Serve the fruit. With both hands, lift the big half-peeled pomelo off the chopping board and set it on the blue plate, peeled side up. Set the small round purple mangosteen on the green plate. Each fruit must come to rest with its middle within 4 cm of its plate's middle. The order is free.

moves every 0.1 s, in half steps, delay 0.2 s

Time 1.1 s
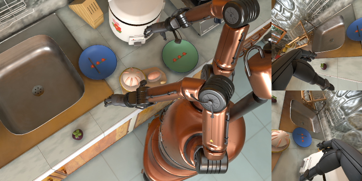C571 R547821431501600499401501516081t513490603i518589604m503590605r489590602e606713399 L502820347499600500599501484081t513510603i518411604m503411605r489410602e581722327

hold
R500500500498502501500
R499504498496504501500 L501504502503500500500
R497512500491508502500 L503508503504500499500
R496518498486512502500 L504512505504500499500
R495522497481516503500 L505518506507500499500
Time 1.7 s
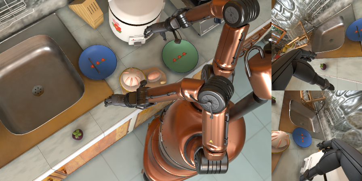C571 R547822430500600496402500519081t513490603i518589604m503590605r489590602e606714401 L502821348500600502599501484081t513510603i518411604m503411605r489410602e579721325

R493528498477520504500 L506522508510500499500
R493530498473522505500 L506526510513500500500
R493530498473522505500 L507530512516500500500
R493530498473522505500 L509534514519500497500
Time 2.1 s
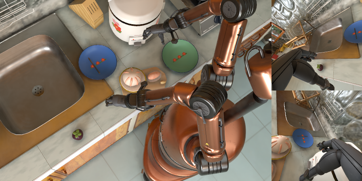C571 R546827429496598482405502531081t513490603i518589604m503590605r489590602e606717407 L504825349500600507599501484081t513510603i518411604m503411605r489410602e573720321

R495530497473524505500 L510536515519500497500
R495528497473524505500 L511538517520498499500
R496528498473524505500 L513540518522500498500
R496530498473524505500 L511540517522500498500
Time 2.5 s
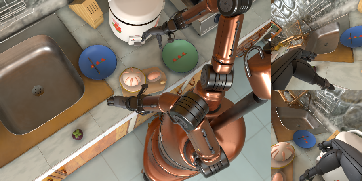C571 R544834428487591461412508547081t513490603i518589604m503590605r489590602e606725418 L506834353501598522599502485081t513510603i518411604m503411605r489410602e554723311

R495530497473522505500 L512540514520500499500
R495528497473522505500 L513540515520500499500
R495528497474524506500 L511540517522500498500
R495528497474524506500e513540534 L510542515520500496500
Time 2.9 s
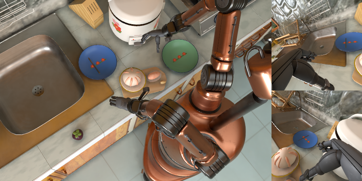C571 R542840427476581446421517559081t513490603i518589604m503590605r489590602e607732426 L508843357502593537599504486081t513510603i518411604m503411605r489410602e541731308

R495528497473524505500e513542534 L510542515520500496500
R496528495473524505500 L511540517520498499500
R496528495474522503500 L511540517520498499500
R497530497474522503500 L511542517520500499500
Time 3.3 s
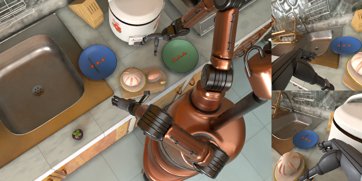C571 R540846426463568436432527568081t513490603i518589604m503590605r489590602e609741433 L510852361503586550599504487081t513510603i518411604m503411605r489410602e531743307

R495528497473524505500 L510540515520500499500
R495530494473524505500 L513540515522500498500
R495530494473522505500 L511542517522500498500
R496530495473522505500 L511542517519500497500
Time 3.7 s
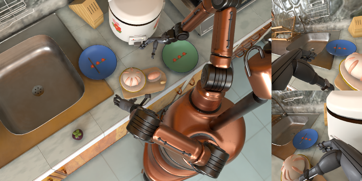C571 R539852425450553432444540572081t513490603i518589604m503590605r489590602e611751439 L513860366504578563599505488081t513510603i518411604m503411605r489410602e522757307

R496530495473524505500 L510540515519500497500
R495532494473524505500 L512540514520498499500
R495532491474524506500 L510538515520498499500
R494532492473524505500 L509534514517500499500
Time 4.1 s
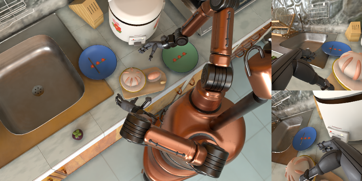C571 R537858423436537432455553572081t513490603i518589604m503590605r489590602e613762444 L515869369505567574599505489081t513510603i518411604m503411605r489410602e518773307

R495532494474522503500 L507530512513500500500
R495530494477520504500 L505524509510500499500
R496526493480518504500 L505518506507500499500
R498520494484514503500 L504512505506500498500
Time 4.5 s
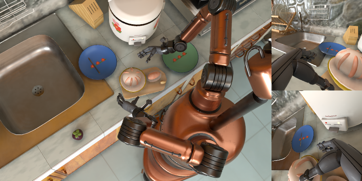C571 R535864422424522438464565567081t513490603i518589604m503590605r489590602e615773446 L517875372505559580599505489081t513510603i518411604m503411605r489410602e516784307

R497512497491508502500 L503508503504500499500
R499506498496504501500 L501504502
R499502498
hold
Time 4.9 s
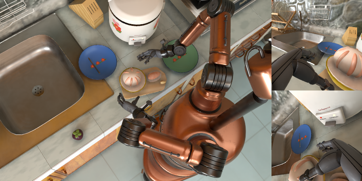C571 R535867422420516443468570564081t513490603i518589604m503590605r489590602e616779447 L517877373506557582599505490081t513510603i518411604m503411605r489410602e516788307

hold
L500500500
R499506496 L503508503
R498514491 L502518506
R497526487498498501500 L503530513
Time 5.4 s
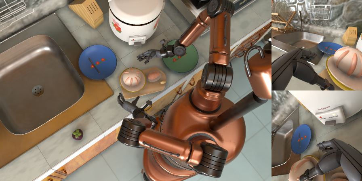C571 R535868421420516443468570564081t513490603i518589604m503590605r489590602e615779447 L518878373506557582599505490081t513510603i518411604m503411605r489410602e516788307

R496534483 L504538517
R494534477 L505534522
R492528475 L504524523
R494520477 L504514523
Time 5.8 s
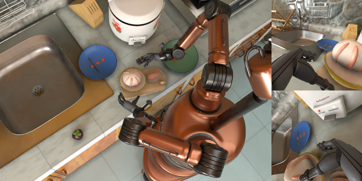C571 R534875417420515442467570563081t513490603i518589604m503590605r489590602e614787448 L518885377506557582599505490081t513510603i518411604m503411605r489410602e517796310

R495510478 L504508523
R495504478 L505502522
R495502478 L504500523
R495500481 L502498522
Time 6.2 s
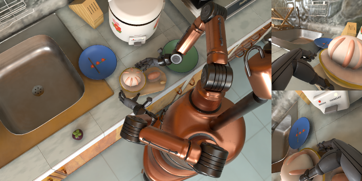C571 R532878413420515442467570563081t513490603i518589604m503590605r489590602e611791448 L519888382506557582599505490081t513510603i518411604m503411605r489410602e519798313

R496498485 L503498516
R498498491 L502500509
R499500496
hold
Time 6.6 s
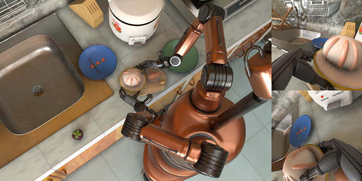C571 R531877410420515442467570563081t513490603i518589604m503590605r489590602e609792448 L520888386506557582599505490081t512511603i518411604m503411605r489410602e520799315

hold
R499494496 L500494503t502499500
R498486494m500498500 L499486506
R495474497 L496474508
R492462499498498501500i500498501m500496501 L495462507t504499501e498466504
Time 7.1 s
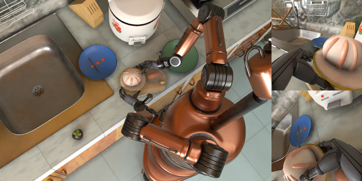C571 R531877409420515442468570563081t513490603i518590604m503592605r489590602e609791448 L520887386506557582599505490081t511511603i517411604m503411605r489410602e520798315

R492456499i500497501m500495501 L495456507t504498501i502501500
R494458499 L497458505t505498501
R494468499m500494502 L497466505i503501500
R495478497i500496502m500494502r500498501 L498476504t506498501i503501501
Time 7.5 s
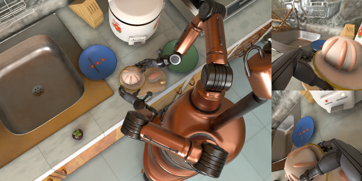C571 R530870410420515442467571563081t513490603i517591603m503593604r489591602e608784448 L518880387506557582599505490081t510511603i516411604m503411605r489410602e519790315

Rm500493502 L498486504
Lt506497501
Rm500493501
Rm500493501 Lt506497501i503503501
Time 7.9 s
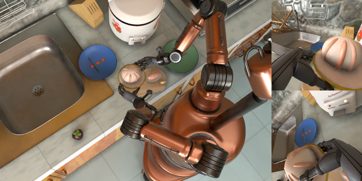C571 R529867410420515442468571563081t513490603i517590604m503592605r489590602e608781448 L518877387506557582599505490081t511511603i517409604m503411605r489410602e519788315

Rm500493501 Lt506497501
R493494498m500493501 L495492507
R486490502498500501500r500499500 L486490512t506496501
R472486507m500493501 L473486517t506495501i502503501
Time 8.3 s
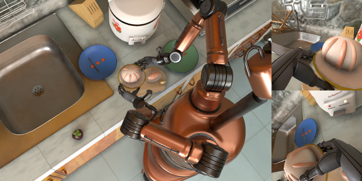C571 R529867410420515442468571563081t513490603i518589604m503591605r489590603e608781448 L518877387506557582599505490081t512511603i518410604m503411605r489410602e519788315

R457482515i501498501 L461482525500502500500i502503501
R444482523498502501500r501500499 L443480535t506495501
R433484529m500493501 L432482541501502502500t506495501
R428490532500502500500 L425488544501504502500t506497500
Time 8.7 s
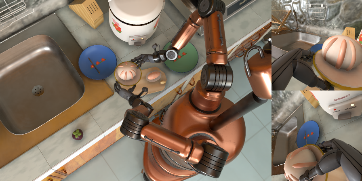C571 R521864415419515443468571563081t513489603i518589604m503590605r490589602e604779448 L509874392507558581599504489081t512509603i518409603m503411605r489410602e519785314

R426494533500504500500i500498501 L423494546501504502500i502505501
R425502532498504501500r499501501 L422500544501504502500i501507502
R425508532498504501500i499498501m500492501 L422504544t507498500i501508502
R426510533498504501500 L423510546501502502500t506498500i501510503
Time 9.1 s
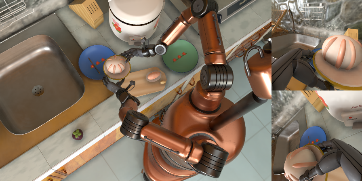C571 R506864423418515445470571564081t513489603i518589604m504590605r490590602e595780447 L493874400510557581599505485081t513509603i518410603m503411605r489410602e519789314

R428512532498504501500 L428512545501504502500i501512504
R438516526 L438514538i501513504
R450520518498502501500 L450518531500502500500i501512503
R465528511 L467526523i502512503
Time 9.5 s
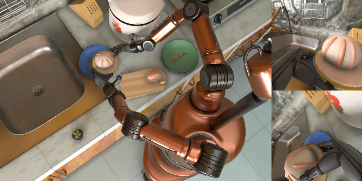C571 R491868431416515448472571565081t513489603i518589604m504590605r489591602e588787446 L478878408512557581598505483081t514510602i517412604m503411605r489410602e521801317

R474534503m499491501r500499500 L479534515501500502500
R484534500 L488534510t504496501
R489530496 L495530507i502512502
R495522494 L499522506t504496501
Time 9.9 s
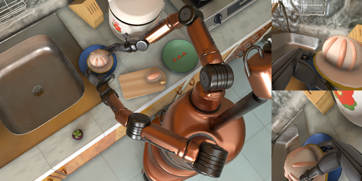C571 R486875433416515449473571565081t513489603i518589604m503590605r489590602e585797445 L472885411512557581598505482081t514511602i517413605m503411605r489410602e526815319

R496514493 L501516504
Lt503495501i502512503
L503500503i501513503
Rm500491502 Li501512503
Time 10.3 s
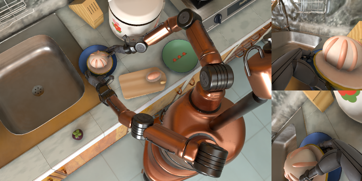C571 R485879434416515449473571565081t513489603i518589604m503590605r489590602e585801444 L472889411512557581598505482081t513512602i518415605m503411605r491410602e530821320

Li501511502r498500500
hold
hold
Lr497500500
hold
Rm501491501
hold
Lr497500501
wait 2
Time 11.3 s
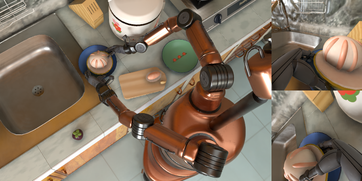C571 R485879434416515449473571565081t513489603i518589604m504590605r489590602e585801444 L471889411511557581598506482081t513511602i518415605m503411605r490410602e530822320

Lr496501500
Rm499491502
hold
hold
R496496493m500491501
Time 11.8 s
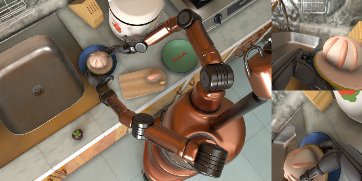C571 R486879434415515449473571565081t513489603i518589604m504590605r489590602e585801444 L471889412511557581598506482081t513511602i518415605m503411605r490410602e530822320

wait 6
Ri500498500 Lr496501500
hold
hold
hold
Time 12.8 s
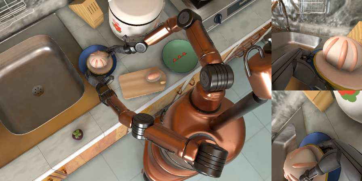C571 R486879434415515449473571565081t513489603i518589604m503589605r489590602e585801444 L471889412511557581598506482081t512511602i518415605m503411605r489410602e530822320

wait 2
Ri500497501
Ri500496501
R497494497i500494502 L502500499r497501500
R502490506i500493502 L499500490
R506486516i500493502m500493501 L494496477
R512484527i500494502 L489488462i501509502
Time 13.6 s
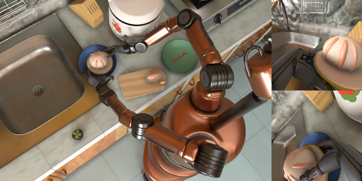C571 R486879434416515448473571565081t513489603i518587605m503588605r489590602e586801444 L471889411512557581598506482081t512511602i518416605m503411605r489410602e530821319

R517478527i500500501m500497500e525490508 L487476456i500506501r497498500
R524468519i500506499m500503500e526470509 L491462455t499501501i500495499
R530454501503498500500i500507498m500506499e522448510 L492450450499498498500t497503501i499487498r500498500
R538440476507494499500m500506499 L489442436497496500500t497503500i499487497r502500500
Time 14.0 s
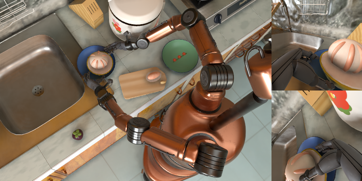C571 R488876438416514448472571565080t513489603i518581607m503582606r489590602e590801445 L470886405512557581598506482077t516507603i519426608m503411605r488411602e524816313

R541438450514488498500i500503499m500504499 L485446419496492501500i499492498r503500500
R537440425522482498500 L476456406493486501500i500496499e476416455
R531448412526478497500 L474470400493484501500e484428456
R528452409527476498500 L473472402491484502500
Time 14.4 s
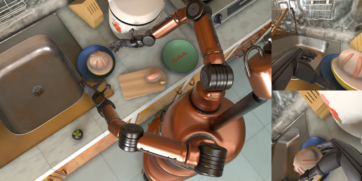C571 R497863432419519444469566568081t513489603i518588604m503589605r489590602e591778446 L466874388507559580599506487081t513511603i517412604m503411605r489410602e514793300

R527456407527474498500 L473472402491484502500
R523458408529474497500 L472470401491484502500
R515462409529476497500 L474472400491484502500
R507470411529476497500 L472472401491484502500
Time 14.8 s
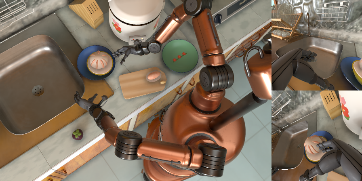C571 R503853412430533436457552574081t513489603i518589604m503589605r489590602e582761440 L460868367496564577600507499081t513510603i518411604m503411605r490410602e513780290

R501476416529474497500 L473472402493484501500
R495482419527474498500 L472472401493484501500
R490486420527476498500 L473472402491484502500
R486490421529476497500 L473472402491484502500
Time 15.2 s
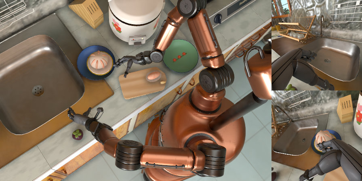C571 R505848396442547434446538575081t513489603i518589604m503589605r489590602e574753433 L454863348488568572599508510081t513510603i518411604m503411605r490410602e513773282

R481494424529476497500 L472474401491484502500
R478498424529476497500 L472472401491484502500e513466469
R475500427529476497500 L472472401491484502500e513470471
R472502429527476498500 L472472404493484504500
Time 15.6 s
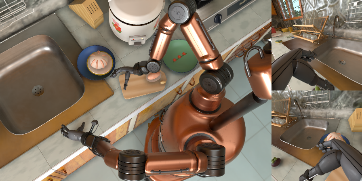C571 R502847377456564436431522569081t513489603i518589604m503589605r489590602e559747418 L447856323477572565597511522081t513510603i518411604m503411605r490410602e516763271

R470506429527476498500 L476474408494484502500
R464512431529476497500 L479478421493486501500
R459516432529476497500 L483482439494490502500
R455520433529476497500 L488488461497494503500
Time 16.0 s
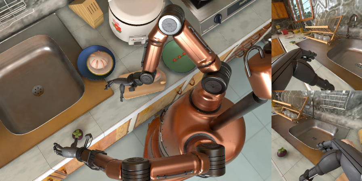C571 R496848362469577444420510559081t513489603i518589604m503589605r489590602e548745402 L441851302469575558593514533081t513510603i518411604m503411605r490410602e519758265

R451524434529476497500 L494492477498496501500
R446528438529476497500
R443532441529476497500
R439534442529476497500
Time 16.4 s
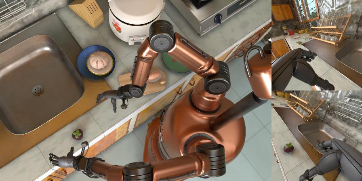C571 R486854348480588458410500544081t513489603i518589604m503589605r489590602e538747384 L439849294465576555592516537081t513510603i518411604m503411605r490410602e520757263

R434538443528476500500
R431544445528476500500
R430548447529476497500
R425550448529476497500
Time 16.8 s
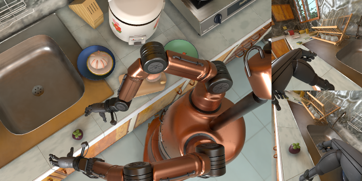C571 R473862336487596474404494526081t513489603i518589604m503589605r489590602e532755363 L439849294465576555592515537081t513510603i518411604m503411605r490410602e520757263

R426548452527478498500
R434544459523482499500
R449534467517486502500
R466522478511490501500 L500498500
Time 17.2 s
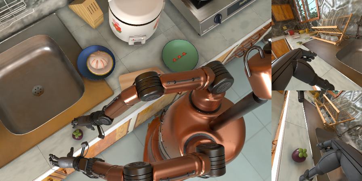C571 R457874326493600493400494507081t513489603i518589604m503589605r489590602e532772338 L439849295465576555592515537081t513510603i518411604m503411605r490410602e520757263

R481510490506494501500
hold
hold
hold
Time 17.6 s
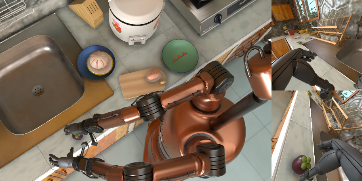C571 R451878322493600500400493500081t513489603i518589604m503589605r489590602e534781330 L439849294465576555592515537081t513510603i518411604m503411605r490410602e520757263

hold
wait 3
R501508502
R504520502
R505538503
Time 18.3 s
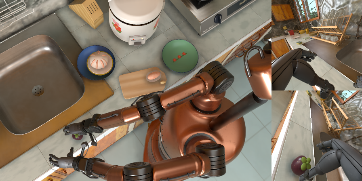C571 R451878323493600500400493501081t513489603i518589604m503589605r489590602e534782331 L439849294465576555592515537081t513510603i518411604m503411605r490410602e520757263

R504550505i500499500m500499500r500497500
R503550503t500505502i500497501m500498501
R501544502t500504501i500496501m500495500r500496500
R500534500t500512501i500486501m500488500r500489500
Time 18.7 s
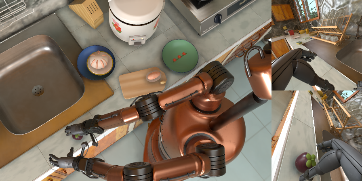C571 R451887323493600500400493500081t513490603i518588605m503589605r489588602e533789332 L439849295465576555592515537081t513510603i518411604m503411605r490410602e520757263

R502524499t500511500i500488500m500489500r500489500
R502512499i500491499m500488500r500489500
Rt500505499i500502500m500489500r500489500
Rt500505499i500504500m500495500r500496500
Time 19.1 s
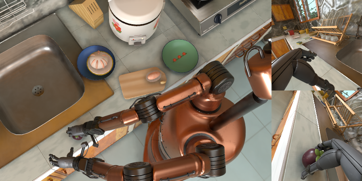C571 R452893323493600500400493500065t513500606i518575606m503579605r489578602e534795332 L439849294465576555592515537081t513510603i518411604m503411605r490410602e520757263

Rt500495500r500496500
Rt500504500i500495500
Rt500509500i500491500m500498500
R501498502t500514499i500490500m500497499
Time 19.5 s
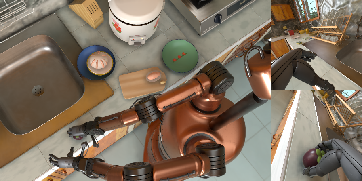C571 R452894323493600500400493501059t513503605i518578605m503571605r489570602e534795332 L439849294465576555592515537081t513510603i518411604m503411605r490410602e520757263

R501492502m500496499
R503484503t500512499i500492500m500494499r500498500
R504470505i499491499m500493499r500497500
R506460508
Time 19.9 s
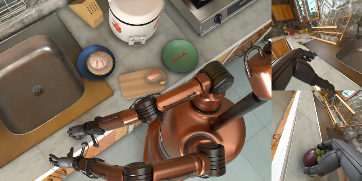C571 R452893323493600500400493500053t513506605i518573606m503571605r489568603e533793333 L439849294465576555592515537081t513510603i518411604m503411605r490410602e520757263

R508456506t501513499
R508458506
R507466505
R505478503
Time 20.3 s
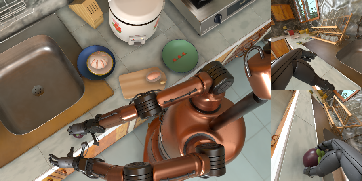C571 R453885325493600500400493500053t513506604i517572605m503570605r489566603e532783335 L439849295465576555592515537081t513510603i518411604m503411605r490410602e520757263

R503490500
hold
hold
hold
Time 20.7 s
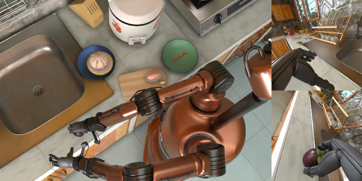C571 R454881325493600500400493500052t513506604i517572605m503570605r489565603e532780335 L439849294465576555592515537081t513510603i518411604m503411605r490410602e520757263

R506498508500502500500
R514496520
R527494535500504500500
R538492552500506500500
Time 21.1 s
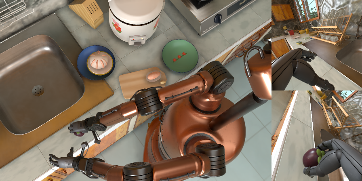C571 R455881327493600500400493501052t513506604i517572605m503570605r489565603e532778337 L439849294465576555592515537081t513510603i518411604m503411605r490410602e520757263

R551492567500508500500
R560490575500510500500
R565488581500510500500
R565488581500508500500
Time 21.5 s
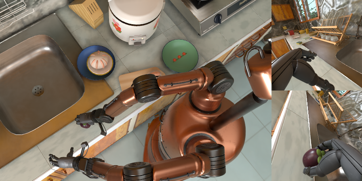C571 R465879340493600500401493507052t513506604i517572605m503570605r489565603e529768351 L439849295465576555592515537081t513510603i518411604m503411605r490410602e520757263

R564490582500510500500
R565490584502510499500
R566488583502510499500
R566488583500510500500
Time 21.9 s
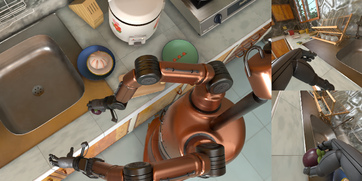C571 R479877358493600501401493514052t513506604i517572605m503570605r489565603e530761366 L439849295465576555592515537081t513510603i518411604m503411605r490410602e520757263

R564490582499510498500
R565490584499510498500
R565490584500510500500
R565490584502510499500
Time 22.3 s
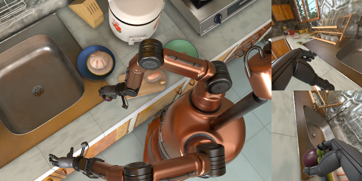C571 R494875376493600501403493522052t513506604i517572605m503570605r489565603e533756381 L439849295465576555592515537081t513510603i518411604m503411605r490410602e520757263

R566488583502510499500t499513499i500492500m501495499
R566488583500510500500
R566490583500510500500
R566490583500510500500
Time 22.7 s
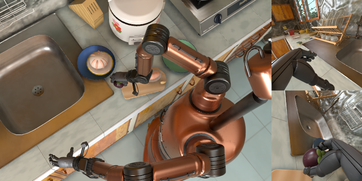C571 R508872394493600502404493529053t512506604i518572605m503570605r489565603e539753395 L439849294465576555592515537081t513510603i518411604m503411605r490410602e520757263

R569490580500510500500
R571492579500510500500
R572494578500510500500t501513500
R574494576502510499500
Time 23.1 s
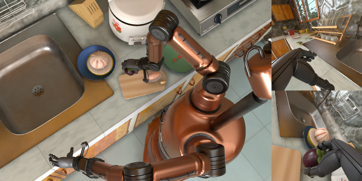C571 R523871412493600502407493536053t512506604i518572605m503570605r489565603e548751409 L439849295465576555592515537081t513510603i518411604m503411605r490410602e520757263

R579494572502510499500
R580496568500510500500
R585498565500510500500
R588500559500510500500
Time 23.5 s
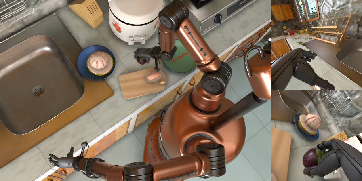C571 R539870427494600503410493543053t512506605i518572605m503570605r489565603e558750420 L439849295465576555592515537081t513510603i518411604m503411605r490410602e520757263

R590504552500510500500
R596508543500512500500t502514500
R601512530500512500500
R602516519500510500500
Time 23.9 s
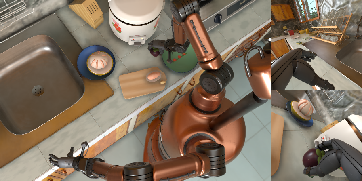C571 R556870438494600503413493549053t512506605i518572605m503570605r489565603e567752428 L439849295465576555592515537081t513510603i518411604m503411605r490410602e520757263

R602520514500508500500
R600524510500508500500
R586530509500508500500
R569536508500506500500
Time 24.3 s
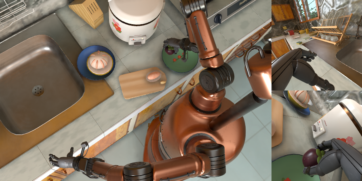C571 R578874442494600504417493555053t513506605i518572605m503570605r489565603e577758437 L439849295465576555592515537081t513510603i518411604m503411605r490410602e520757263

R548546504
R534554503500502497500
R520550502
R510540502
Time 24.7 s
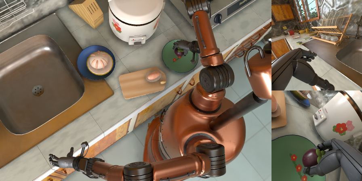C571 R592885444494600504419493558053t513506605i518572605m503570605r489565603e586774444 L439849295465576555592515537081t513510603i518411604m503411605r490410602e520757263

R503528500
R502520499
R500512497
R500502500
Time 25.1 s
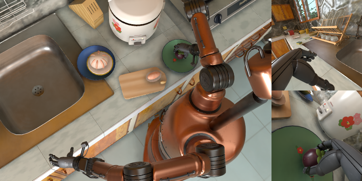C571 R593892444495600504419493559053t513506605i518572605m503570605r489565603e587781445 L439849295465576555592515537081t513510603i518411604m503411605r490410602e520757263

R500500500
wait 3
Rt500507500i500496500m500497500
Rt500499500i500499500m500499500
Rt500498500i500502500m500502500r500502500
Rt500496500i500504500m500504500r500505500
Rt500491500i500512500m500514500r500516500
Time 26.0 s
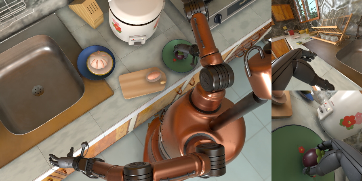C571 R593892444495600504419493559055t513504605i518572605m503570605r489566603e587781445 L439849295465576555592515537081t513510603i518411604m503411605r490410602e520757263

R500500500500500503500t500491499i500510500r500516500
Rt500496500r500512499
R500500500500500500500m500502500
R500494500
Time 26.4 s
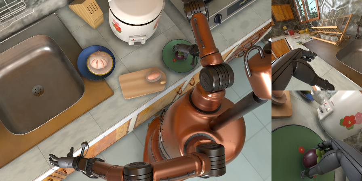C571 R593892444494600504419493559076t513495605i518584605m503583605r489581603e588782446 L439849295465576555592515537081t513510603i518411604m503411605r490410602e520757263

R500486500e492492496
R500472500
R500454500
R501434502t500494498i500505499m500506500r500505500
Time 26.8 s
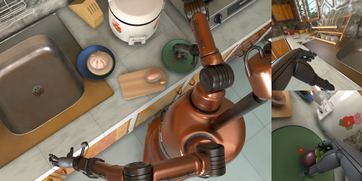C571 R593891444494600504419493558076t513495605i518584605m503583605r489584602e586779445 L439849295465576555592515537081t513510603i518411604m503411605r490410602e520757263

R503420503
R503410503r500505500
R501406504r500502500
R502414506
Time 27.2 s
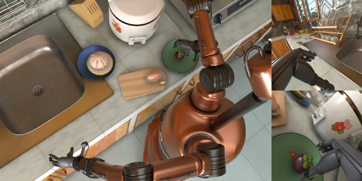C571 R593876444494600504419493559081t513491603i518589604m503589605r489589602e588761441 L439849295465576555592515537081t513510603i518411604m503411605r490410602e520757263

R502428506
R502446506
R501464504
R500482503
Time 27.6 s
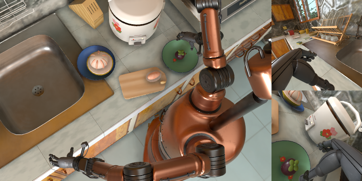C571 R593858445494600504419493559081t513489603i518589604m503589605r489590602e591743433 L439849294465576555592515537081t513510603i518411604m503411605r490410602e520757263

R500494500
hold
hold
hold
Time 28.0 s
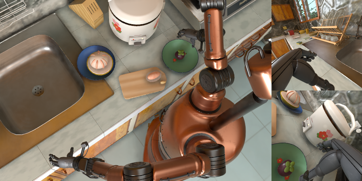C571 R593855446494600504419493559081t513489603i518589604m503589605r489590602e592740431 L439849295465576555592515537081t513510603i518411604m503411605r490410602e520757263

hold
hold
hold
hold
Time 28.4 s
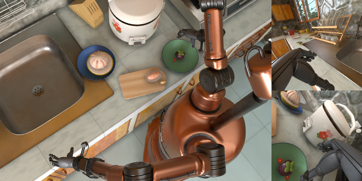C571 R594855446494600504419493559081t513489603i518589604m503589605r489590602e592740431 L439849295465576555592515537081t513510603i518411604m503411605r490410602e520757263

hold
hold
hold
hold
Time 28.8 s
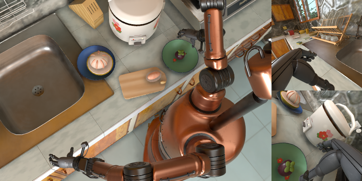C571 R594855446494600504419493559081t513489603i518589604m503589605r489590602e592740431 L439849295465576555592515537081t513510603i518411604m503411605r490410602e520757263

done
